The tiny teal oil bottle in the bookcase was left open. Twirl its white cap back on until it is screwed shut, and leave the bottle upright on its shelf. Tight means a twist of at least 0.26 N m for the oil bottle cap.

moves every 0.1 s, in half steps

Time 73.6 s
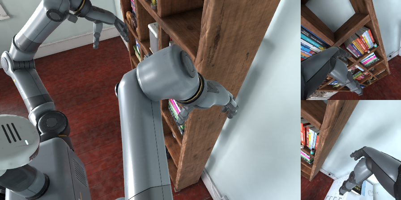C551 R526605321500600499593500538096t517487622i529606624m506607625r482607621e494594227 L459608407501600499407500463096t517513622i529394623m506393625r482393621e369620397

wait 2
Rr501490501
Rr504458495
Rr505437468
Rr504448448
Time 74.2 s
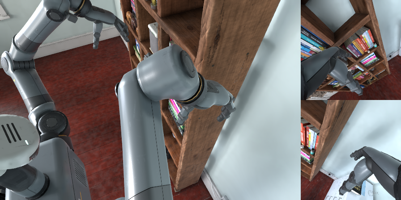C551 R526605321500600499593500538096t517487622i529606624m506607625r486564614e494594227 L459608407501600499407500463096t517513622i529394623m506393625r482393621e369620397

Rr501476454
Rr500496476
Rr500500492
hold
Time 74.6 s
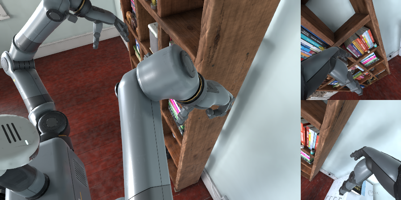C551 R526605321500600499593500538096t517487622i529606624m506607625r487540568e494594227 L459608407501600499407500463096t517513622i529394623m506393625r482393621e369620397

Lm500502500
Lm500519499r501511502
Lm500544486r504542495
Li500501500m500555464r505563468
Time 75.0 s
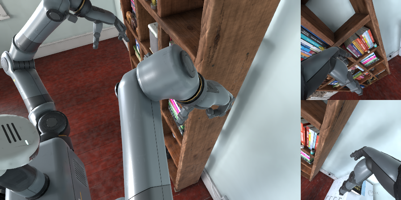C551 R526605321500600499593500538096t517487622i529606624m506607625r487540567e494594227 L459608407501600499407500463086t517513622i529394624m506426618r485421621e369620397

Lm500542457r504552450
Lr501525456
Lm500505486
Lm500502493r500501493
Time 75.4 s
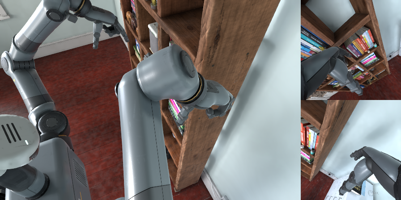C551 R526605321500600499593500538096t517487622i529606624m506607625r487540567e494594227 L459608407501600499407500463071t517513622i529395624m506456579r487461571e369620397

Rt500501500 Li500501501m500500495r500499495
R497504503498498499500t500506502i499494501m500494500 L503504500501502498500t500494502i499511502
R495510509497496495500t500511502i499489501m500488500 L506510500504506498500t500489502i498517502
R489522519493490486500t500514502i499489501m500488500 L511518502508514497500t500488501i499514500
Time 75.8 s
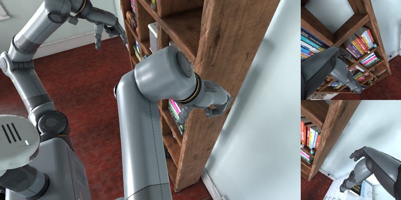C551 R526606322503600498592498540086t517495624i528597625m506599625r487540567e494594228 L460610407502600502406502467057t517505624i528408626m506456575r487460567e368620396

R481534531489486480500t500511500i499488500m500488500 L517528502511524494500t500488500i499509499
R479542540485482474500t500509499i499488500m500488500 L523536501513528490500t500490500i499509500
R478546541484480473500t500509499i499489500m500488500 L526540504516530490500t500488500i499512500
R476548543484480473500t500511500i499489500m500488500 L526542504518532489500t500488500i499512500
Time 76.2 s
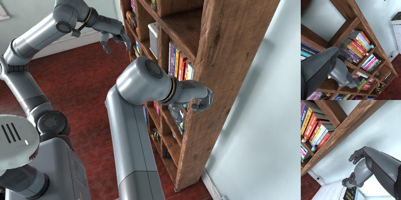C551 R522616330523597488584486553060t517508623i527583625m506584625r487540567e495594232 L465618408510599511401511488036t517491624i526421625m506456575r487460567e363621392

R476550543485480471500t500513500i499489500m500488500 L527542502518532489500t500490500i500505500
R478550541485480471500t500511500i499489500m500488500e498494530 L527542502516532490500t500491500i500505500
R477548539484480473500t500509500i499495500m500495500e495494533 L526542501516532490500t500499500i500505499r500500499
R476548540484480473500t500502500i500496500m500496500e498496536 L524542502518530489500t501487498i499518496m500500497r500500497
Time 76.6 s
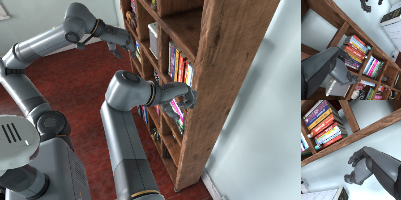C551 R517626339545587482571477567036t517520624i526572625m506572625r487540567e495593239 L472627409521595521403519514024t517483624i526429624m506456575r487460567e360623390

R475550542485480471500t500502500e500498540 L526542504518532489500t500499500i500501500m500501500r500501500
R476548540485480471500i500497500e499500541 L526542504516532490500t500495499i500502500m500501500r500500501
R478550541485480471500t500510498i500494498m500494498r500500498e496502544 L526544504516532490500t499503501i501491502m500500502
R479550540484480473500t500502500i500499500m500499500r500500499e495502546 L526542504516532490500
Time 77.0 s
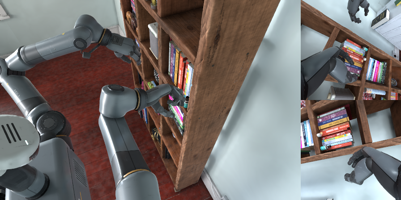C551 R513637348566573481554472580026t517525623i525567624m506568624r487540566e494593248 L478636410535590526411523539019t517479623i526430625m506457575r487460567e359624390

R477550539484480473500i500502500m500501500e495504549 L526542504516532490500
R477550539484480473500r500500501e494504550 L526542504516530490500
R477552539485480471500e491506553 L526542504519532490500
R479552540485478471500e488508553 L526544504519532490500
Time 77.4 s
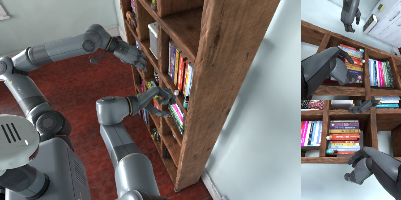C551 R509646355580557484537473589031t517523624i526571625m506570624r487540567e492594260 L483644411546584528422523559022t517480624i526428625m506456575r487460567e361626393

R480552538484478473500e486510554 L526544504516532490500
R480550538484480473500 L528540501516532490500
R479550537485480471500 L530534499516528490500
R479552537485480471500 L524526497512524492500
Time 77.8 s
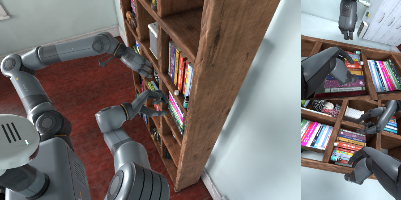C551 R504658365594534493515479597031t517523624i526571625m506571624r487540567e489596272 L491653411559576526441519579022t517480624i526428625m506456575r487460567e365627397

R479550537484480473500 L517518496510516495500
R486548535485480474500e477518549 L508510497505508497500
R493548533485480474500e488526542
R509544529485482477500e511538530
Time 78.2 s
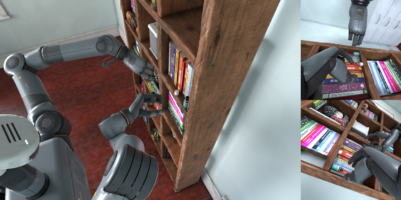C551 R502668373599515504497490599031t517523624i526571625m506571624r487540567e485602283 L492655411563574525446518583022t517480624i526428625m506456575r487460567e367627399

R529538525489486480500e520536517
R546534521490486484500 L503500500
R550532519492488485500e527534502
R542524512494490489500e535536496
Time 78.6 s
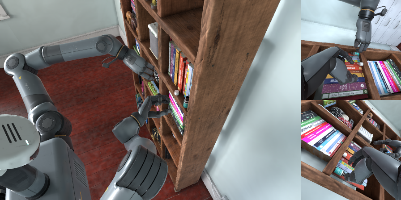C551 R511675379599503513487498599031t517523624i526571625m506571624r487540567e489609286 L493655411562574525446517582022t517480624i526428625m506456575r487460567e367628399

R528516508494494492500e529528494
R516508503497496495500e517516496
hold
R500500500
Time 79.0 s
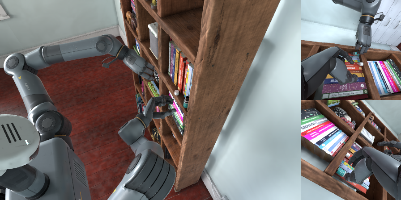C551 R514676379599500515485500599031t517523624i526571625m506571624r487540567e494613285 L492655411562574525446518582022t517480624i526428625m506456575r487460567e367627399

hold
hold
R506502502
R515504507
R525506511
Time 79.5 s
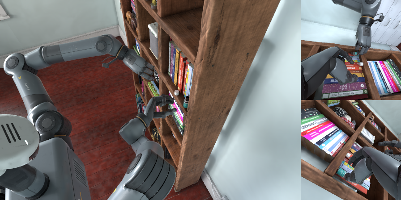C551 R516676380599500515485500599031t517523624i526571625m506571624r487540567e494614286 L492655411562574525446518582022t517480624i526428625m506456575r487460567e367627399

R534506513
R536504513e525526490
R535502509e527528487
R534502503
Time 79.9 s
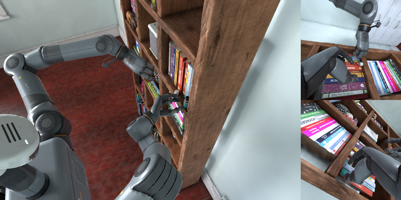C551 R523677383599500515485500599031t517523624i526571625m506571624r487540567e498619284 L492655411562574525446518582022t517480624i526428625m506456575r487460567e367628399

R533500502
R524498502
R519498503
R511500502
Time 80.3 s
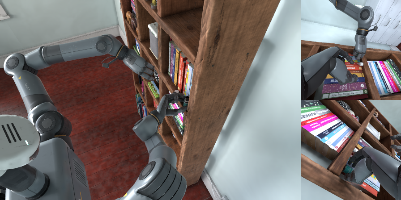C551 R529677384599500515485500599031t517523624i526571625m506571624r487540567e500620283 L492655411562574525446518582022t517480624i526428625m506456575r487460567e367628399

hold
hold
hold
hold
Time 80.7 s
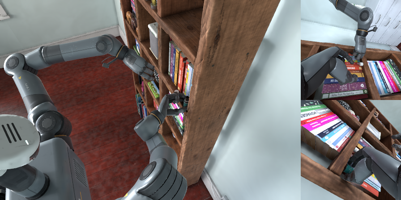C551 R529678384599500515485500599031t517523624i526571625m506571624r487540567e500620283 L492655411562574525446518582022t517480624i526428625m506456575r487460567e367628399

Rt500501500
Rt500506500i500495500m500495500
hold
Rt500505500
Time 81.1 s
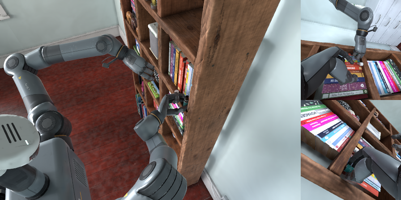C551 R529677384599500515485500599023t517527624i525567625m506567624r487540567e500620283 L492655411562574525446518582022t517480624i526428625m506456575r487460567e367628399

Rt500504500i500495500m500495500
Rt500499500m500500501
Rt500504499i500499500m500499500
Rt501510497i500498499m500497498r500500498
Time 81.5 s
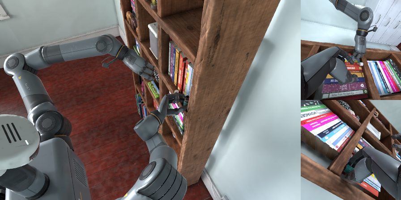C551 R529677384599500515485500599022t517527624i525565625m506566625r487540567e500620283 L492655411562574525446518582022t517480624i526428625m506456575r487460567e367628399

Rt501515496i500496498m500494497r500500497
Ri500494498
Ri499493498m500494498r500500497
Rr500500497
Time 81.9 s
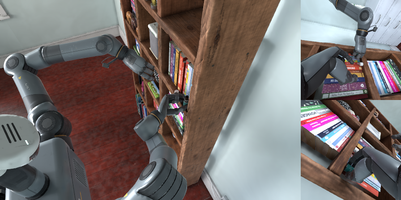C551 R529677384599500515485500599020t517529623i525565624m506565624r487540563e500620283 L492655411562574525446518582022t517480624i526428625m506456575r487460567e367628399

Rr500500497
hold
R497498500t503523493i499488497m500489496r500500497
R494494500t505534485i499482494m500483493
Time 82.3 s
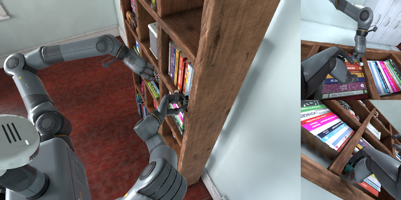C551 R529677384599500515485500599019t517530623i525565625m506565624r487540560e500620283 L492655411562574525446518582022t517480624i526428625m506456575r487460567e367628399

R483492498t505536484i498481493m500483492r500501498
R466490497t505536483m500482492r500501498e489488506
R441492492i498480493e482484511
R421496485t505537483m500481492r500501499e481486513
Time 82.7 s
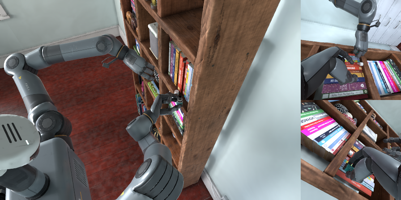C551 R520676383599500516484500599018t517531623i525565625m506565624r487541557e498618284 L493655411562574525446518582022t517480624i526428625m506456575r487460567e367627399

R423506470500502500500e488492508
R444516452e497494500
R475530431500504500500e510498488 L507502495
R499542412e520504477 L513506490
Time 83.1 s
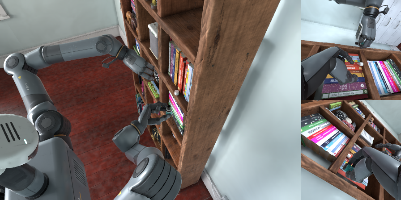C551 R509680371599500514486500599018t516531623i525565625m506565625r487542557e497616284 L493655411563574525446518582022t517480624i526428625m506456575r487460567e368627399

R512548403500504500500i498479492m500480491r500501499e523508473 L524514484
R517548401500506500500e525512474 L535520480
R515552400500506500500e524512476 L541524477
R515552402e522516477 L542526476
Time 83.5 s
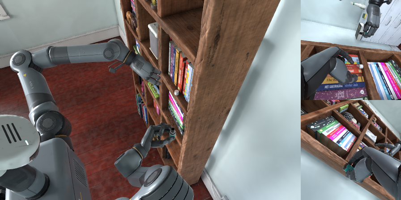C551 R512691349599500512488500599018t516531623i525565625m506565625r486543556e502618278 L501660407562574525446517582022t517480624i526428625m506456575r487460567e372627402

R514552401500504500500e524522478 L542526476
R514550401500506500500e524526481 L545526475
R515550400500506500500e534542466 L543526474
R515550402500506500500e547560445 L539524476
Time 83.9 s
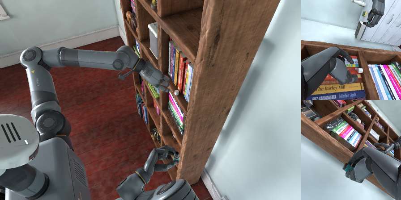C551 R515702328600500509491500600018t516531623i525565625m506565625r486543556e508624272 L510666402562574525446517582022t517480624i526428625m506456575r487460567e381626406

R512542418e545564436 L533518481
R507528443e533550444 L522512487
R505516467498502499500e517532465 L509506492
hold
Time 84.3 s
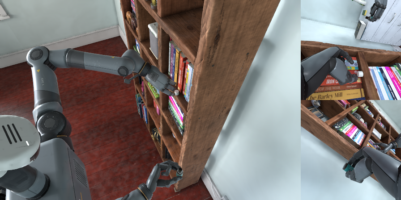C551 R517707317600500507493500600018t517531623i525565625m506565625r486543556e516634260 L515668399562574525446517582022t517480624i526428625m506456575r487460567e386627408

L497500503
R499500502
R500500500 L500500500500502500500
L506504500
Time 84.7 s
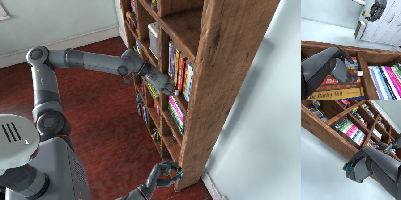C551 R516707317600500507493501600018t516531623i525565625m506565625r486543556e516635260 L514668399562574525446517583022t517480624i526428625m506456575r487460567e386627408

L510508503
L516518512
L524526518
L524530518
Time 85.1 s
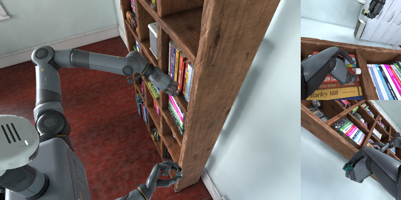C551 R516707317600500507493501600018t516531623i525565625m506565625r486543556e516634260 L519673402562574525447517583022t517480624i526428625m506456575r487460567e390628409

L521526513
L516518506
L509512502
L503504503
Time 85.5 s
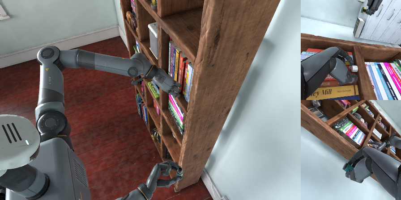C551 R517707317600500507493500600018t516531623i525565625m506565625r486543556e516634260 L522676404562574525447517583022t517480624i526428625m506456575r487460567e394629411

hold
L500500500
hold
Lt500497500i500501500
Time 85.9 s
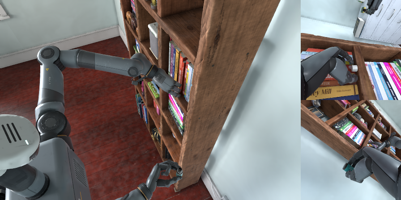C551 R517707317600500507493501600018t516531623i525565625m506565625r486543556e516634260 L522676404562574525447517583022t517480624i526428625m506456575r487460567e394629411

Lt500493500i499505500
hold
Lt500494500i499505500
Lt500495500i499505500
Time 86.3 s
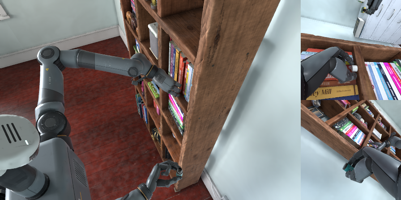C551 R517707317600500507493501600018t516531623i525565625m506565625r486543556e516634260 L522676404562574525447517583012t517473624i525433625m506456575r487460567e394629411

Lt500495500i499505500
Lt500495500i499505500
Lt500494500i499506500
Lt501496499i500503499m500500499
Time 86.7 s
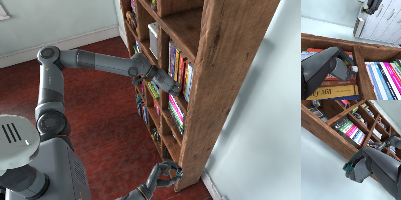C551 R517707317600500507493501600018t516531623i525565625m506565625r486543556e516634260 L522676404562574525447517583006t516469625i525437626m506456575r487460567e394629411

Lt501493497i499507497m500500498r500500498
Lt502489496i499511496m500500497r500500497
Lt501488496i499512496m500500497
Lt502488497m500500497r500500497
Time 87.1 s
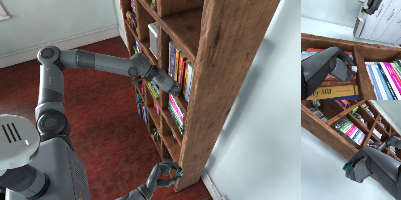C551 R517707317600500507493501600018t516531623i525565625m506565625r486543556e516634260 L522676404562574525447517583004t515468623i525438625m506456572r487460564e394629411

Lm500500497r500500497
Li499512496m500500497r500500497
Lm500500497r500500497
L498496499t504488497m500500497r500500497
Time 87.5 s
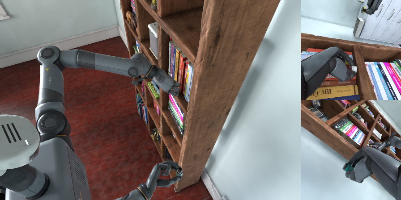C551 R517707317600500507493501600018t516531623i525565625m506565625r486543556e516634260 L522676404562574525447517583004t515468623i525438625m506456568r487459560e394629411

R500500500500500497500e504512493 L495492496m500500497
R500500500498500496500e505518488 L481484492m500500497r500499497
R500502497498500496500e505518488 L462480486
R498500499498500496500e504512493 L446482474t503488496m500499498
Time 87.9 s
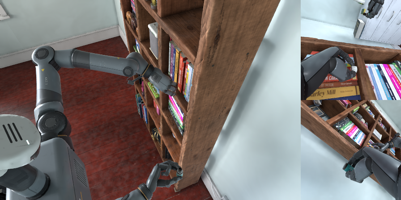C551 R517707317600497507493502600018t516531623i525565625m506565625r486543556e517637258 L516673401562574525447517583004t516468624i525438625m506456565r487459557e389628409

R498498499498500496500e503514490 L437488459499500502500m500499498r500499499
R498500499498500496500e505514488 L457494439498500506500
R500502500498500496500e505516488 L491504418498500511500
R503502500 L520514403498500514500
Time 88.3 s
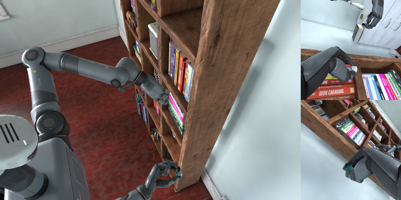C551 R516707317600494507494503600018t516531623i525565625m506565625r486543556e518640256 L509673387558578524446515583005t516468623i525438625m506455563r486458557e382627407

R506500500498500499500 L535516398498500514500
R503500500 L536514397497500513500
L535516395495500515500
L532514395498498514500e603510512
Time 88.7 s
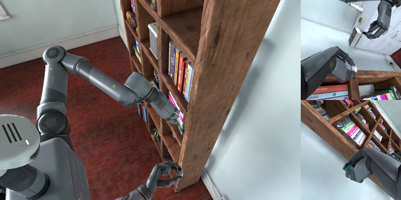C551 R517707317600494507494504600018t516531623i525565625m506565625r486543556e518640256 L517677364548585522444510582005t516468623i525438625m506455563r486458557e399630412

L532514395498498514500
L525516395497496510500
L513520393498490506500
L499520391497484503500
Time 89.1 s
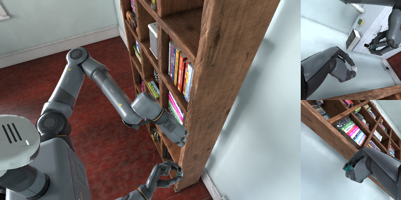C551 R517707317600494507494504600018t516531623i525565625m506565625r486543556e518640256 L521681341540589524439506579005t516468623i525438625m506455563r486458557e421633411

L490520392497480500500
L488520403497482497500e587524472
L491522416500488497500e578518467
L497518439500494497500
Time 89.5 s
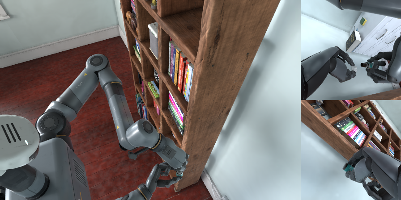C551 R517707317600494507494504600018t516531623i525565625m506565625r486543556e518640256 L519686321537588528431506572005t516468623i525438625m506455563r486458557e441639405

L500514466
L499508486
L498504496
hold
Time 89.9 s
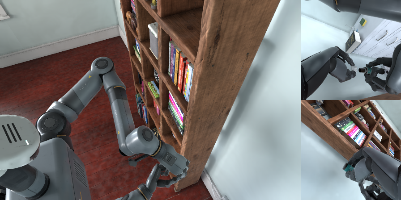C551 R517707317600494507493504600018t516531623i525565625m506565625r486543556e518640256 L519688318538588528430507571005t516468623i525438625m506455563r486458557e446641403

hold
hold
L499506502498500499500
L497510503495498496500
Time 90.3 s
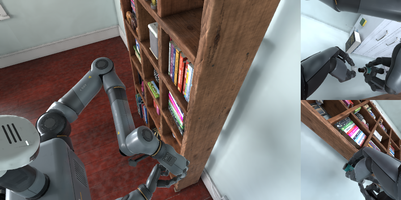C551 R517707317600494507493504600018t516531623i525565625m506565625r486543556e518640256 L519689318538588527430508571005t516468623i525438625m506455563r486458557e445641403

L498514506495498493500
L496516505497500492500
L494512500498500490500
L493506499500498487500
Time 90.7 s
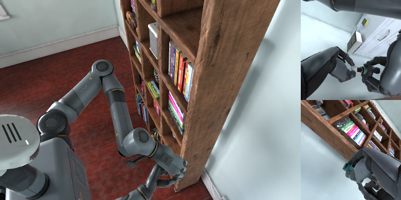C551 R517707317600494507493504600018t516531623i525565625m506565625r486543556e518640256 L519691318544586526431515570005t516468623i525438625m506455563r486458557e443646405

L491502498503498481500
L490502497504500477500
L491504498503500471500
L493506499503498471500t504488497i499513495r500499500
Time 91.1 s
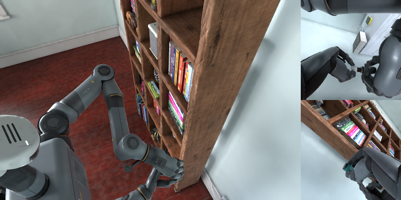C551 R517707317600494507493504600018t516531623i525565625m506565625r486543556e518640256 L517692318559576528434525570005t516468623i525438625m506455563r486458557e442653406

L494508498503498479500
L497506497502500486500
hold
hold
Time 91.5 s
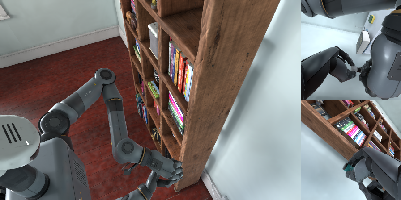C551 R517707317600494507493504600018t517531623i525565625m506565625r486543556e518640256 L517693318565570530436530571005t517469624i525439624m506455563r486457557e441658406

hold
L500500500
L500502500
L500506500
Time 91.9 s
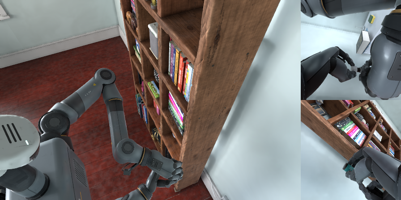C551 R517707317600494507493504600018t517531623i525565625m506565625r486543556e518640256 L517693318565570530436530571005t517469624i525439624m506455563r486457557e441658406

L502508501e501498498
hold
L500502500
R498500499500492500500e502496489 L500502500500506500500
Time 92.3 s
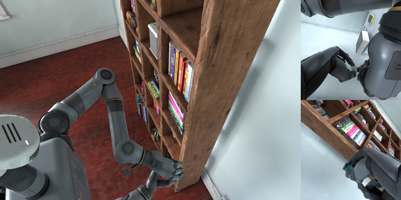C551 R517707317600494508493504600018t517531623i525565625m506564625r486543556e518640256 L517694318565570529436530571005t517469624i525439624m506455563r486457557e441658406

R500500497500484500500e504492474 L500502500501512498500
R502498494499476502500e503480460 L499500502501520498500
R501498493499468502500e502472449 L497500500501526498500
R501500493497462500500e501478425 L497500503501528498500
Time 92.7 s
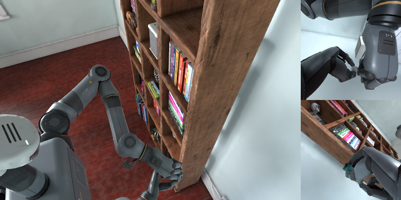C551 R517707317597495524476504597018t516530623i525564625m506564625r486543556e518637248 L517694318569569521446530579005t517469624i525439624m506455563r486457557e436656409

R502500494496462502500e497486408 L499502502503528500500
R504500493497464503500e492486411 L499502502503530500500
R505500491499462502500e487480423 L499502502500530500500
R505500494497462500500e484478436 L500502503500528500500
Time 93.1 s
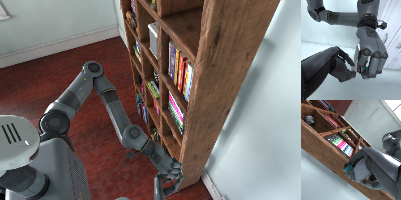C551 R517707316584496553447505585018t516530623i525564625m506564625r486543556e517633229 L517695318573569505467529590005t517469624i525439624m506455563r486457557e429652412

R505500497497464500500e485474453 L500502503501528498500
R505498497497462503500e483478467 L499502504501528498500
R507498498497462503500e485480469 L500500503502528501500
R507498498497462503500e487486473 L500502503502530501500
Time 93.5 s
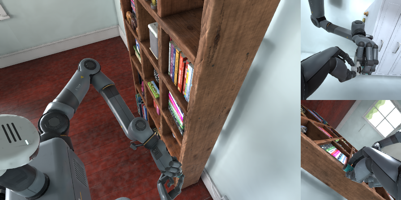C551 R517707316566498575425506566018t516530623i525564625m506564625r486543556e514629220 L517695319573568490487528595005t517469624i525439624m506455563r486457557e426649412

R508498497497464503500e490490481 L499502502501530498500
R508498499499464502500e495492490 L499502502501528498500
R507496501499462502500e498496499 L500502503502528501500
R507498501497462503500e502500504 L500502503502528501500
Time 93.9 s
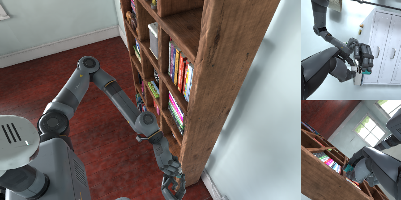C551 R517707315543500590410507543018t516530623i525564625m506565625r486543556e512627217 L517695319569568475508527596005t516468624i525439624m506455563r486457557e426646412

R510496501497462503500e503504505 L500502503503530500500
R509496502497464503500e505506507 L502504501503530500500
R509496502499464502500e508512512 L500502500502528501500
R507496504499462502500e512510529 L499502502502528501500
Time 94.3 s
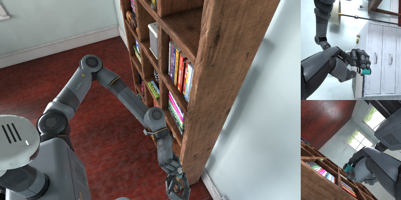C551 R518708315517502598402507517018t516531623i525564625m506565625r486543556e513629219 L517695319563568462529525592005t516468624i525439624m506455563r486457557e430643411

R507496504497464503500 L499502502500528500500
R506496505497470503500 L500502503500522500500
R503496505500480503500 L499502502502516501500
R500494506500490503500
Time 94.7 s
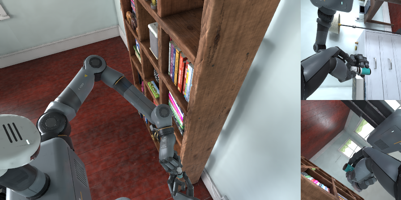C551 R519708315498504600400506498018t515531623i525564625m506565625r486543556e515630226 L518695319557568453542524587005t516469624i525439624m506455563r486457557e434643409

L498500496500502500500i499511496
hold
hold
R499496504 L498502499500500500500t503490497i499508497
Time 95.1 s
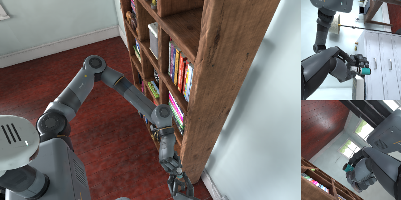C551 R519708315497505600400506497018t515531623i525564625m506565625r486543556e516630226 L517695319557568453543524587005t516469624i525439624m506455563r486457557e435643409

Lt501497499i500503499
Lt500501500i500499500
Lt500501500i500499500
Rt507538482m500479490 Lt501501500i500498500
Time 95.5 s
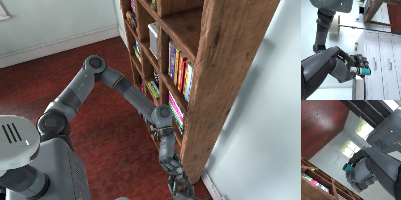C551 R519707315497504600400505497018t516531623i525564625m506565625r486543556e516630226 L517695319557568453543524587008t515471624i525438624m506455563r486457557e435643409

Lt501502500i500497500
Lt502506500i501494500m500500502r500501502
Lt502507500i500494501m500501506r500501505
Lt502506500i500495501m500502507r500501505
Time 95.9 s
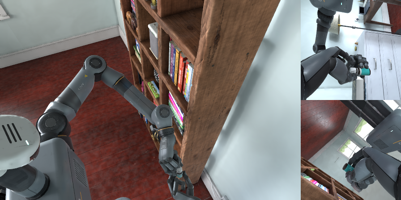C551 R519707315497504600400505497018t516531623i525564625m506565625r486543556e516630227 L517695319557568453543524587016t516476624i525433624m506455566r487458559e435643409

Lt501503500m500501507r500501505
Lt500499500i500498500m500500506r500501505
Lr500501504
Lr500501503
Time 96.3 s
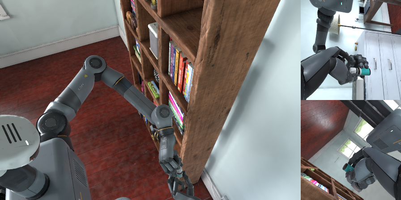C551 R519707315497504600400505497018t516531623i525564625m506565625r486543556e516630227 L517695319557568453543524587018t517478624i526430625m506456574r487459565e435643409

hold
L500498500
L500492500502500501500
L500484500505500507500
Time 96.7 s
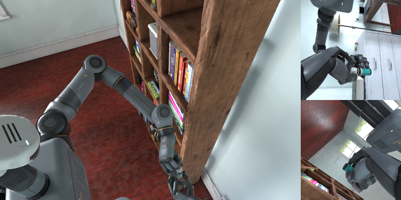C551 R519707316497504600400505497018t516531623i525564625m506565625r486543556e516630227 L517694319556569454542524587018t517477624i526430625m506456574r487460566e435642409

L500484500512500513500m500500501
L501486498519500521500
L501486498522500527500
L503486500525498526500
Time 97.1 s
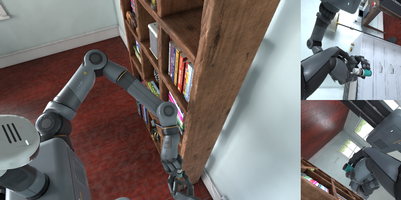C551 R519707316497504600400505497018t516531623i525564625m506565625r486543556e516630227 L517691319544582464539519590018t517477624i526430625m506456575r487460566e439632405

L504486501525498526500
L503488500523500528500
L503488500523500528500
L503488500525498526500
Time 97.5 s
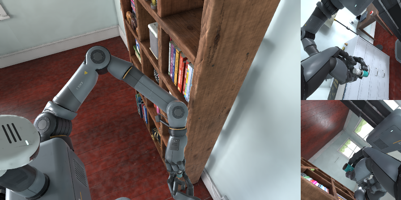C551 R518707316497504600400505497018t516531623i525564625m506565625r486543556e516630227 L517689319525595480536510593018t517477624i526430625m506456575r487460566e447622396

Rt508538482 L503488500525498526500
L503488500522500527500e534464448
L504490498519500521500e528472455
L501492498514500515500
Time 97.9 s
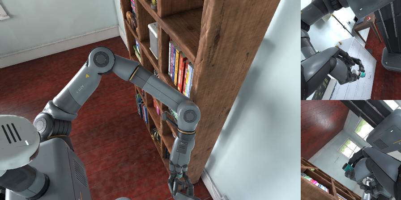C551 R519707315497504600400505497017t519530623i525565625m506563625r486543556e516630227 L517687319508600495534502594018t517477624i526430625m506456575r487460566e454614386

hold
Rt504538482m500482491
L499500502500500500500
hold
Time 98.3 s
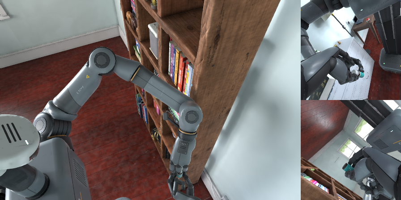C551 R518707316497504600400505497017t519530623i525565625m506563624r486543556e516630227 L517686319506600496534502594018t517477624i526430625m506456575r487460566e455614384

hold
Lt500504501i500495501m500500504
Lt500514502i502483502m500494522
Lt500526500i503473500m500471542
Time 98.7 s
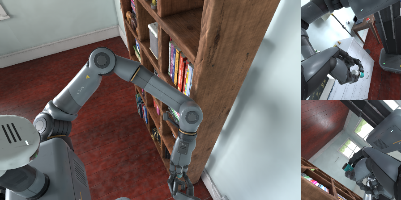C551 R519707315497504600400505497018t518530623i525565625m506563624r486543556e516630227 L517686319506600496534501594033t517486625i527419627m506455589r487460566e455614384

Lt500530497i503474498m500448542
Lt500523496i502483497m500448526
Rt503538482 Li501490498m500462508
Lm500482501
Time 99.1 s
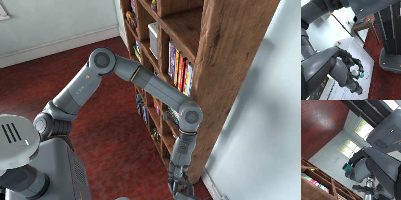C551 R519707316497504600400505497018t518530623i525564625m506563625r486543556e516630227 L517686319506600496534502594096t517512622i529395624m506397625r487460566e455614384

hold
Li500499500
hold
hold
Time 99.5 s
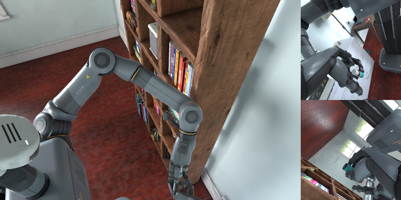C551 R519707316497504600400505497018t517530623i525564625m506564625r486543556e516630227 L517686319506600496534502594096t516513622i529394623m506393625r487460566e455614384

hold
Le498486490
Le499478483
R500500500500502500500 L498500499500494500500t500489502i500504501m500503499e496478486
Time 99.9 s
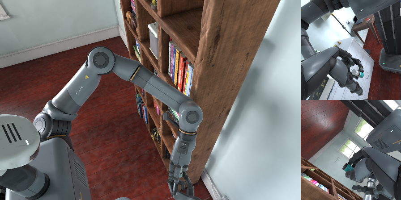C551 R519707316497504600400505497018t517530623i525564625m506564625r486543556e516630227 L517686319506600496534502594096t516513622i529395624m506393625r487460566e455611382

R498500499501508498500 L498502499499480502500t500484502i499510501m500509499e487482500
R496500499501516498500 L500502500497462500500t500483502i499511501m500511500
R494498500503526500500 L499500502497444500500t500487500i499509499m500513500
R492498501503532500500 L496500499496430502500t500488500i499508499m500513500
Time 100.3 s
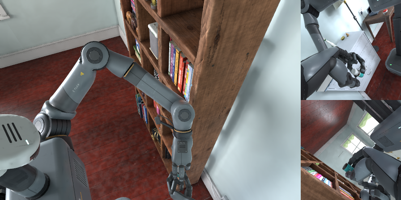C551 R519707316513503599401505512018t517530623i525564625m506564625r486543556e515630222 L517687319506600497501503600069t517494624i528408625m506407625r487460566e450607384

R490500499501534498500 L496500499494424500500t500487500i499510500m500512500
R492500501503536497500e483514443 L497500497494424500500t500491500i499512500m500512500
R493500502504536498500 L500500497494424500500i499512500m500512500
R494500500503536500500 L500502497496424502500t500497500i499511500m500511500
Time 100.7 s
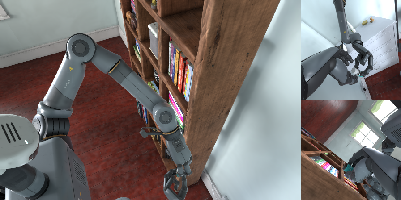C551 R518707316539501592408506539018t517530623i525564625m506564625r486543556e511632211 L517687319506600496445507584045t517483624i526422625m506422625r487460566e440601386

R494500500501536498500 L501502498496424502500i500505500m500505500
R494500500503536497500 L501500498497424500500t500498500i500503500m500503500
R492500501504536498500 L500500497497424500500t500501500m500501500
R492500501503534500500 L501500496496424502500t501494499i500505499m500504499r500500499e487444410
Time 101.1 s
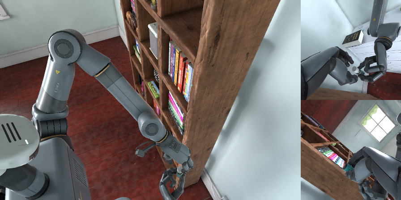C551 R517707316560499580420506560018t517530623i525564625m506564625r486543556e508639203 L517688319506600496412507547039t517482624i526427625m506427624r487460566e436588373

R493500502501534498500 L504500498496424502500t500497500i500501500m500501500r500500501
R493498505503536497500 L502502504499430502500t500493499i500503499m500503499r500500499e494466408
R495500506504536498500 L502502501498442499500t500501500i500498500m500499500r500500501e499480433
R495500506504536498500 L500502500500460500500t500501500e504492461
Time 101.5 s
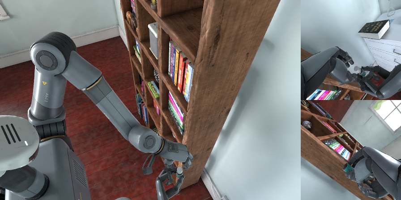C551 R517707316581497559441505581018t517530623i525564625m506564625r486543556e508649200 L517688318506600496400506493032t517477623i526429624m506429624r487460566e434581356

R495500509503536497500 L500502500500482500500m500498501
R496500507501534498500 L500500500500496500500
R498500506501526498500 L500500500
R497500503501518498500
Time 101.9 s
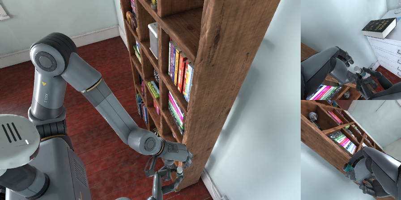C551 R517707317592496540461505592018t517530623i525564625m506564625r486543556e510659204 L517688319506600496401506488035t517479623i526427624m506427625r487460567e435580354

hold
hold
R498500499501500498500
hold
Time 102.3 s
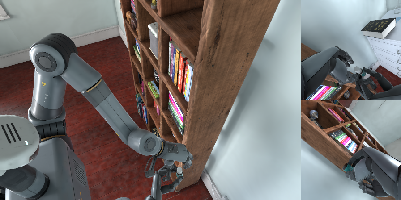C551 R517707316593496537463505593018t517530623i525564625m506564625r486543556e510661205 L517688318506600496401506488035t517479623i526427624m506427625r487460567e435580354

hold
L501506496
L502514494e518512510
L505522491502500501500e529520522
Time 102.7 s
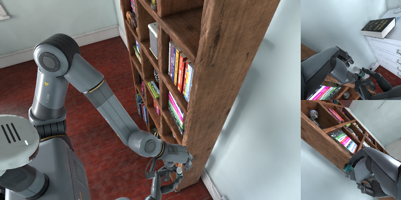C551 R517707316593495537463505593018t517530623i525564625m506564625r486543556e510661205 L517690318506600497401506488035t517479623i526427624m506427625r487460567e436581355

L506528490e536526526
L505524491e531524522
L504516493e523518517
R500498500 L503508497e511510509
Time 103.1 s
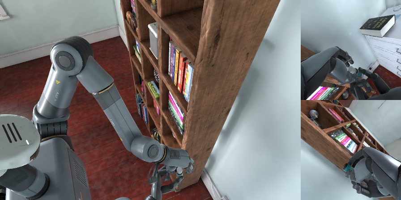C551 R517707316593496537463505593018t517530623i525564625m506564625r486543556e510661205 L519695316505600497401505488035t517479623i526427624m506427625r487460567e443586359

L498502499e505504504
Le499500502
hold
Lt500497500i500502500m500503500
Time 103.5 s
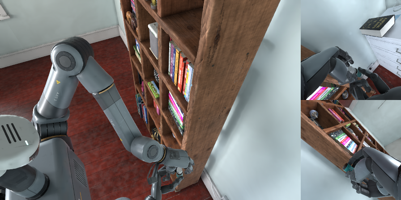C551 R517707316593496537463505593018t517530623i525564625m506564625r486543556e510661205 L518695316505600497401505488035t517479623i526427624m506427625r487460567e443587359

Lt500495500i500504500m500505500
Lm500505500
Lt500496500i500504500m500505500
Lt500497500i500504500m500505500
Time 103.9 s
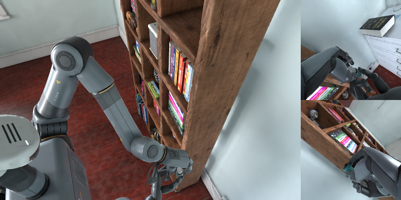C551 R517707316593495537463505593018t517530623i525564625m506564625r486543556e510661205 L518695316505600497401505488024t517473623i525432624m506433625r487460567e443587359

Lt500497500i500504500m500505500
Lt500497500i500504500m500505500
Lt500497500i500504500m500506500
Lt500496500i500504500m500501499
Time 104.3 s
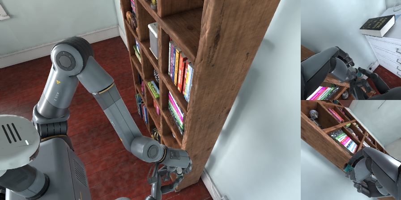C551 R517707316593495537463505593018t517530623i525564625m506564625r486543556e510661205 L519695316505600497401505488016t517471624i525437624m506438625r487460567e443587359

Lt500501500i500504500
Li500504500m500499499
Li500504500
L500500500t500498500i500500499
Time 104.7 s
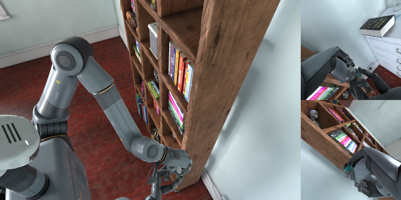C551 R517707316593495537463505593018t517530623i525564625m506564625r486543556e510661205 L519695316505600497401505488016t517472624i525440625m506437624r487460567e443587359

Lt501487497i500505498m500505498r500500498
Lt502481494i499507497m500508497r500500497
Lt502481494i499509497m500509496
Lt502480492i499511496m500511495r500500497
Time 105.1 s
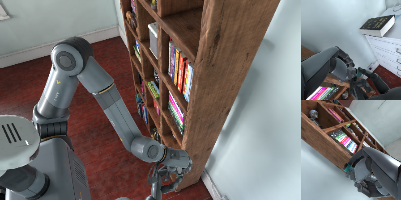C551 R517707316593495537463505593018t517530623i525564625m506564625r486543556e510661205 L519695316505600497401505488011t517467623i525441624m506438624r487460564e443587359

Lt502477491i499513495m500513494r500500497
Lr500500497
Lt502477491r500500497
Lt503476490m500514494r500500497
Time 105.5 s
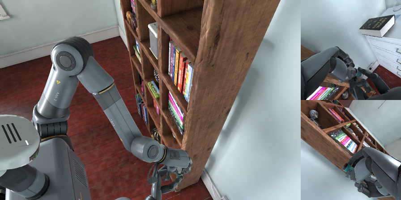C551 R517707316593496537463505593018t516530623i525564625m506564625r486543556e510661205 L519695316505600497401505488010t517466623i525442624m506438624r487460560e443587359

L500500500500502500500t503475489i499512495
R500500500500494500500 L500500500500508500500t503474489m500515493r500499498e501506514
R501500498500484500500 L497500500502514501500i499513495r500499498e501512533
R503498497499476502500 L497500500502526501500t503474489m500516493
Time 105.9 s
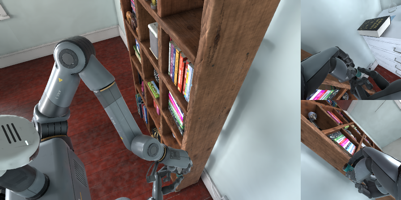C551 R517707316589496544456505590018t516530623i525564625m506564625r486543556e509659204 L518695316505600497400505496010t517466623i524442624m506438624r487459558e443588363

R501498496499468502500 L499500502501534498500t503473488r500499499
R504500495499464502500 L497500500501536498500i499514494m500516492
R504500495497464500500 L497500500502538501500t503471487r500499499
R505500494497464500500 L498500499502538501500m500517492
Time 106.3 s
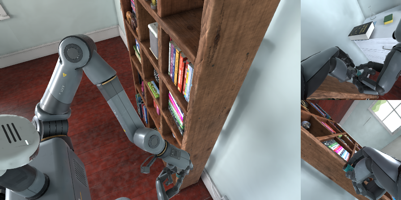C551 R517707316575496566434506575018t516530623i525564625m506564625r486543556e507649199 L518695316505600497403505524009t517466623i524443623m506438624r486458557e442591371

R507500495497464503500 L499502502501538498500t504470486i499514494
R507500498497464503500 L499502502501538498500t504469486
R507498498497464500500 L497500503502538501500t504469485i499515494m500518491
R507498498497464500500 L497500503502538501500
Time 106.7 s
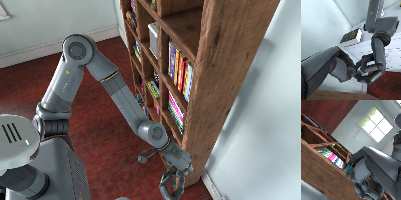C551 R517707316555498584417506555018t516530623i525564625m506564625r486543556e507640201 L518695316505600497414506551009t517466622i524443624m506438624r486457556e442594377

R507498498499466502500 L497500500500536500500
R506500500499472502500 L497502500500528500500
R503500500499480502500 L499502502502520501500
R502498501499490502500 L499500502502510501500
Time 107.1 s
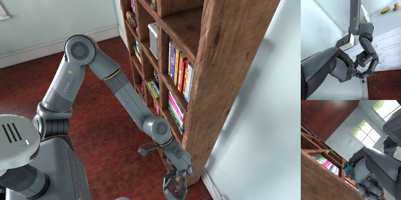C551 R518707316539500592408506539018t516530623i525564625m506564625r486543556e510636206 L518696317505600497425506566009t517466622i524443624m506438624r486457556e442596379

R500498500
hold
hold
R502498501500494500500 L498500499500506500500
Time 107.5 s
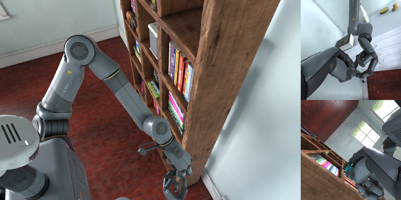C551 R518707315538500593408506538018t516530623i525564625m506564625r486543556e510636207 L518695316505600497426506567009t517466622i524443624m506438624r486457556e442596379

R503500500498488499500 L500502500500512500500
R504500501497480500500 L499502502500520500500
R504500501499476502500 L499502502503526500500
R504498501499478502500 L499500502503522500500
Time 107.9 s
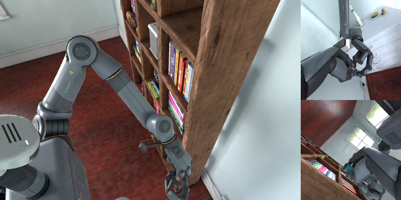C551 R518707315526501597404506526018t516530623i525564625m506564625r486543556e512634211 L518695317505600497436506576009t518465622i524443624m506438624r486457556e443597379

R503498500500484500500 L497500500502516501500
R501498498500492500500
hold
L498500499500502500500
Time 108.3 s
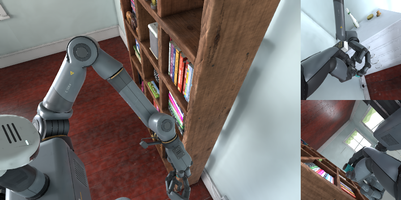C551 R518707315519501598402506518018t516531623i525565625m506565625r486543556e513634214 L518695317505600497441505581008t519465622i524442624m506438624r486457556e444597379

Lt501470486i499516493m500518491
hold
L499502502
L499502502500508500500
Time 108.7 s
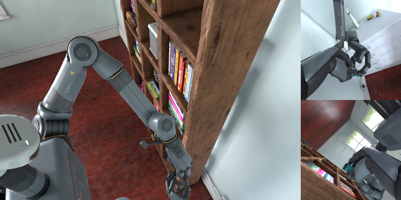C551 R518707315519501598402506519018t516531623i525565625m506565625r486543556e512634214 L518695317505600497442506581008t519465622i524443624m506438624r486457556e444597379

L497502500500516500500
L499502502502520501500
L499502502502520501500t500470486
hold
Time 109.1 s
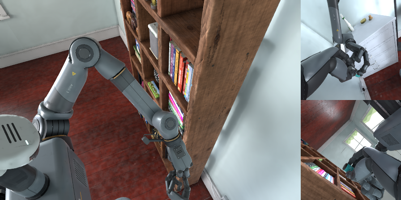C551 R518707315519501598402506519018t516531623i525565625m506565625r486543556e512634214 L518695317505600497453505588008t519465622i524442624m506439624r486457556e445598379

hold
hold
R500498500500496500500
R502498501500492500500 Lt499470486
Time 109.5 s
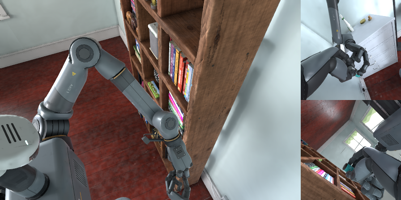C551 R518707315518501598402506517018t516531623i525565625m506565625r486543556e513634214 L517695317505600497453505588008t519465622i524443624m506439624r486457556e445598379

R502498501500490500500t506537483m500479490
R503500500499490502500
hold
R500498500500496500500
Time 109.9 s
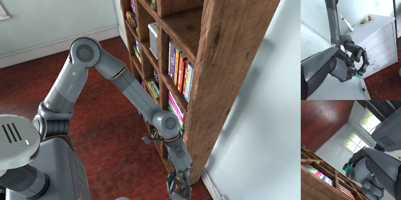C551 R518707316513502599401505513018t516531623i525565625m506565625r486543556e513634216 L518695317505600497453505588008t519465622i524443624m506439624r486457556e445598379

hold
Lt498470486
hold
R500500500500496500500
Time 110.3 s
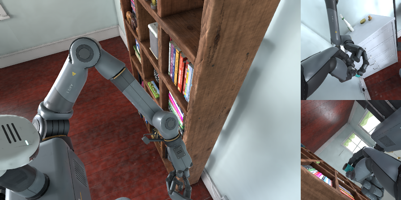C551 R518707315512501599401506512018t516531623i525565625m506565625r486543556e513634216 L518695317505600497453505588008t519465622i524443624m506439624r486457556e445598379

R502498501500492500500
R502498501499490502500
R502498501499490502500
R500498500500492500500 Lt497470486
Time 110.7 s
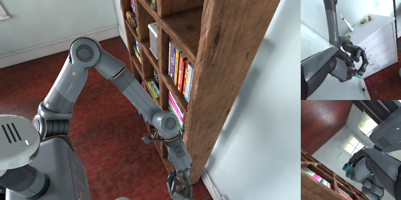C551 R518707316506502600400505506018t516531623i525565625m506565625r486543556e514634218 L518695317505600497453505588008t519465622i524443624m506439624r486457556e445598379

hold
hold
Lt498484494i499508497m500510496
R500500500 Lt501500500i500500501m500501500
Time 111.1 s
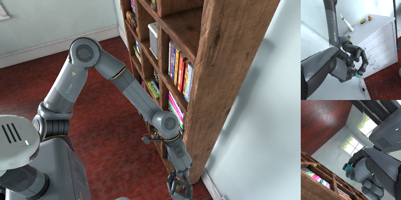C551 R518707315505502600400505505018t516531623i525565625m506565625r486543556e514634218 L517695317505600497453505588009t519466623i524442624m506439624r486457556e445598379

Lt500501500i500499500m500499500
Lt499501500i500499500m500498500
L500502500500502500500t499501500i500499499m500497500
L500500500t499502500i500497500m500498500
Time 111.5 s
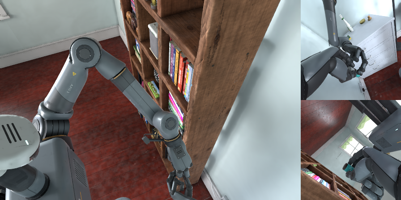C551 R518707316505502600400505505018t516531623i525565625m506565625r486543556e514634219 L517696317505600497454505589014t519468623i525440624m506436624r486457556e445598379

Lt499509500i501490500m500491500r500501504
Lt498516500i501485500m500487500r500502506
Lt498512500i501487500m500491500r500502508
hold
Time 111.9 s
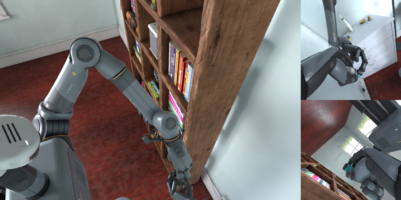C551 R518707316505502600400505505018t516531623i525565625m506565625r486543556e515634219 L517696317505600497454505589040t517482623i526426624m506424624r487460563e445598379

Lt499501501r500500504
Li500498501
Li500498501r500500502
L498496499
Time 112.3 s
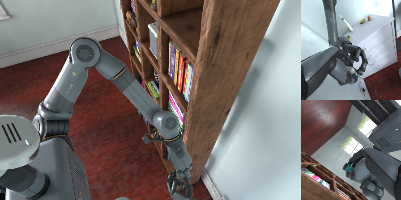C551 R518707315505502600400505505018t516531623i525565625m506565625r486543556e514634219 L518695317505600497454505589041t517482624i526425625m506424624r487460566e445598379

L498488499
L500476500
L496464507
Rt507537483m500478489 L492456519
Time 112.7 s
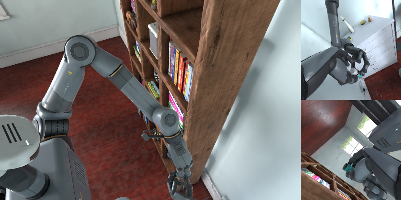C551 R519707315505502600400505505018t516531623i525565625m506565625r486543556e515634219 L517689318505600497454505589041t517482624i526424625m506424624r487460567e443595378

R499498502 L480456541e453482518
R498496506498502499500 L468462568e437496543
R494490519500510500500 L460464587i500501500e425512562
R492480538502522501500 L455468593e420528569
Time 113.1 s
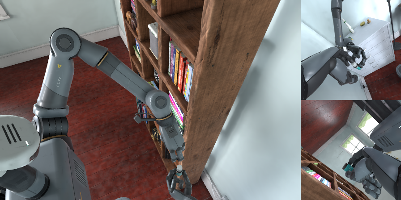C551 R518706318510501599401505510018t517530623i525565625m506564625r486543556e514633218 L510681332506600496454506589041t517482624i526424625m506424624r487460567e429594386

R488470553502530501500 L454468597e416538567
R486466562502536501500 L455468596e417544560
R486462565502538501500 L456468594e419550552
R486462565500538503500 L457468593e421560546
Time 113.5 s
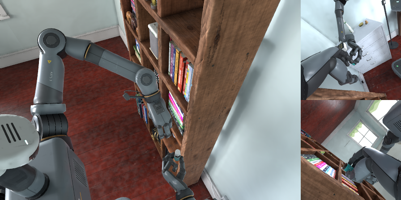C551 R516698332536501593407504536018t518530623i525565625m506564625r486543556e513633216 L500674353506600496455506589041t517482624i526425625m506424624r487460567e410604400

R485462566500540503500e504526498 L457466593e426566540
R487464568502540501500e510548501 L458468595e434564531
R485464566502538501500e513570506 L459470594503498503500e442558521
R486466562503534503500e514576517 L460470587e454548513
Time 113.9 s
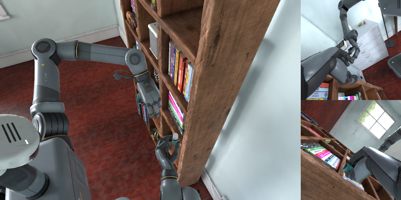C551 R514690346562502579421502562018t518530623i525565625m506564625r486543556e515642216 L490667373506600497454506589041t517482624i526425625m506424624r487460567e395618407

R486464562503534503500e517560541 L461470585500500503500e459538507
R489462565503536503500e520528575 L460470587e466530503
R488466569502540501500e521504602 L456468594e484516500
R488466572500542500500e515494618 L455468598e476516498
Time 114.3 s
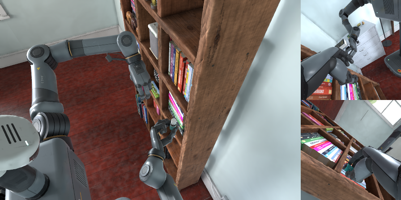C551 R513682360580503559441499580018t518530623i525565625m506564625r486543556e519649231 L481661392505600496455506589041t517482624i526425625m506424624r487460567e387625407

R488466572500542500500e504494625 L455466598
R491468569502540501500e494498624 L455466596e491504498
R496470566502540501500 L456466591500500503500e497504500
R507480559502540501500 L456466591
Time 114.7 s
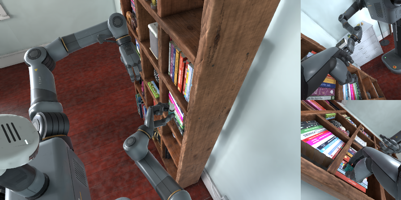C551 R512676374594504533467499594018t518530623i525565625m506564625r486543556e518649257 L471654413505600496454506589041t517482624i526425625m506424624r487460567e384627407

R512490550502536501500 L462470584
R513496537502528501500t504537483m500480490 L472476563502500501500
R510498522500518500500 L482484540
hold
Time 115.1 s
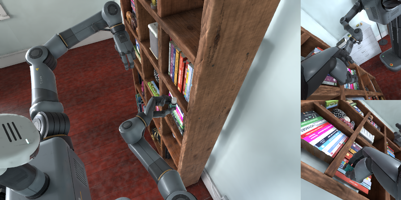C551 R515676380599504516484499599018t517530623i525565625m506564625r486543556e513652272 L465650425505600496454506589041t517482624i526425625m506424624r487460567e385626407

R501498498501502498500 L500496500
hold
hold
R509500505
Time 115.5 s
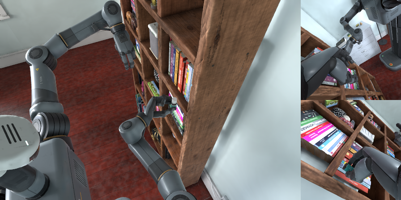C551 R515675380599504516484498599018t517530623i525565625m506564625r486543556e513652272 L465649425505600497454505589041t517482624i526425625m506424624r487460567e385626407

R519500508498500499500
R532500512497500497500e502490501
R542502515495500496500e500490503
R547502516495500496500e500492503
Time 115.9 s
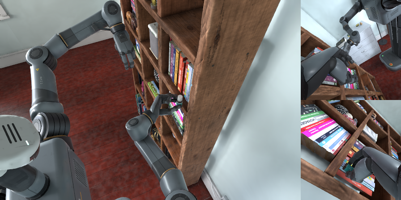C551 R522676383599502515485501599018t517530623i525565625m506564625r486543556e513651272 L465649425505600497454505589041t517482624i526425625m506424624r487460567e386626407

R542504515495500496500
R528506511
R513508506498498499500
R506506502
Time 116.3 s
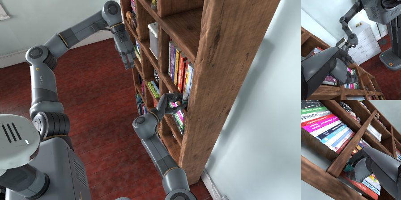C551 R528677385599501515485503599018t517530623i525565625m506564625r486543556e513651273 L465650425505600497454505589041t517482624i526425625m506424624r487460567e385626407

R503504500
hold
hold
Rt503529489i499484495m500484493
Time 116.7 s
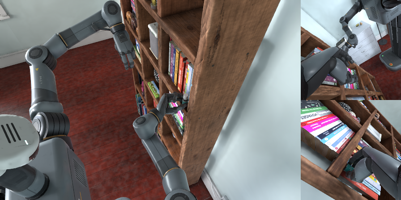C551 R528677386599500516484503599018t517530623i525565625m506564625r486543556e513651273 L465649425505600497454505589041t517482624i526425625m506424624r487460567e385626407

Rt501510498i500495499m500494498
Rt500499500i500501500m500501500
Ri500502500
Rt500499500i500502500m500502500
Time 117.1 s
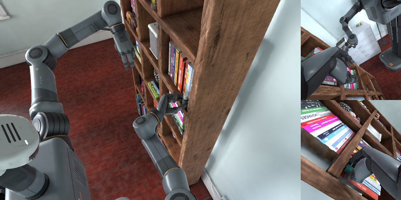C551 R528677386599500516484503599022t516528624i525567625m506566625r486543556e513651273 L465650425505600497454505589041t517482624i526425625m506424624r487460567e385626407

Rt500499500i500502500m500502500
Rt501494500i501505500m500505500r500499502
Rt501492500i501507500m500507500r500499505
Rt500494500i500504500m500505500r500499505
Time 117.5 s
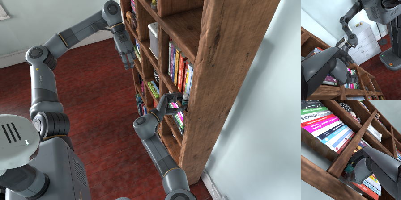C551 R528678386599501516484503599032t517523624i526571625m506571625r487542558e513651273 L465650425505600497454505589041t517482624i526425625m506424624r487460567e385626407

Rr500499505
Rr500499505
Rr500499505
Rt500501500
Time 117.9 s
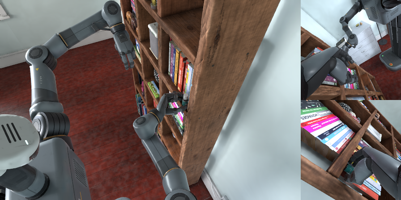C551 R528678386599501516484503599036t516520624i526573625m506573625r487541566e513651273 L465650425505600497454505589041t517482624i526425625m506424624r487460567e385626407

hold
hold
hold
R498500499
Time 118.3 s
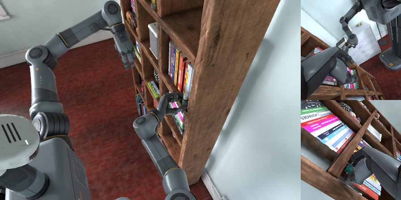C551 R528677386599500516484503599035t517521624i526573625m506573625r487540566e513651273 L465650425505600497454505589041t517482624i526425625m506424624r487460567e385626407

R494500498
R489500498
R474500496
R460500492
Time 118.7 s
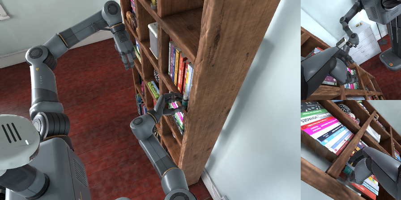C551 R524678385599501516484503599035t517521624i526573625m506573625r487540566e512651273 L465650425505600497454505589041t517482624i526425625m506424624r487460567e385626407

R449498488
R448496484e496496507
R444490470e500490500
R441486458
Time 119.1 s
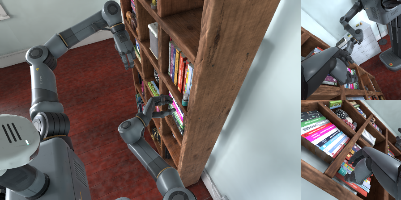C551 R512676380599501516484503599035t517521624i526573625m506573625r487540566e512651274 L465649425505600497454505589041t517482624i526425625m506424624r487460567e385626407

R441482449
R442482448
R453486457
R467490471e500496503
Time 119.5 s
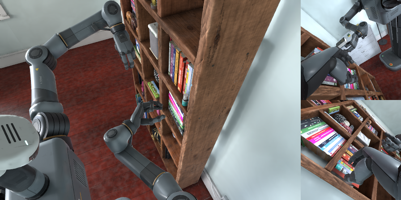C551 R501673370599501516484503599035t517521624i526573625m506573625r487540566e513651272 L465649425505600497454505589041t517482624i526425625m506424624r487460567e385626407

R483494486e500494506
hold
hold
hold
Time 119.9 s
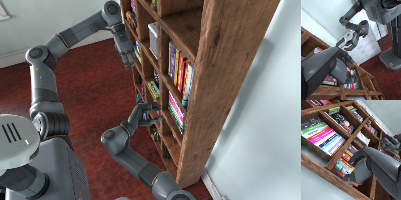C551 R500673369599500516484503599035t517521624i526573625m506573625r487540566e513650272 L465650425505600497454505589041t517482624i526425625m506424624r487460567e385626407

hold
hold
hold
hold
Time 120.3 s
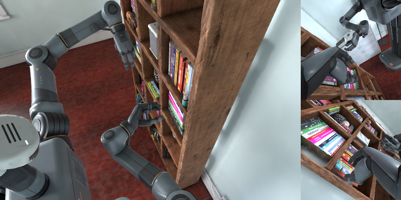C551 R500672369599500516484503599035t517521624i526573625m506573625r487540566e513650272 L465649425505600497454505589041t517482624i526425625m506424624r487460567e385626407

hold
hold
hold
hold
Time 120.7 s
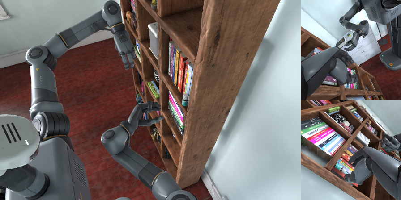C551 R500673369599500516484503599035t517521624i526573625m506573625r487540566e513650272 L465650425505600497454505589041t517482624i526425625m506424624r487460567e385626407

hold
hold
hold
hold
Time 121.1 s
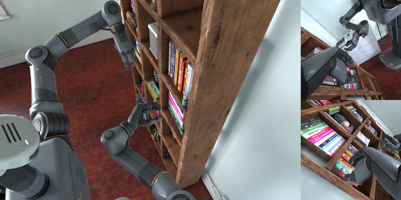C551 R500673369599500516484503599035t517521624i526573625m506573625r487540566e513650272 L465650425505600497454505589041t517482624i526425625m506424624r487460567e385626407

done
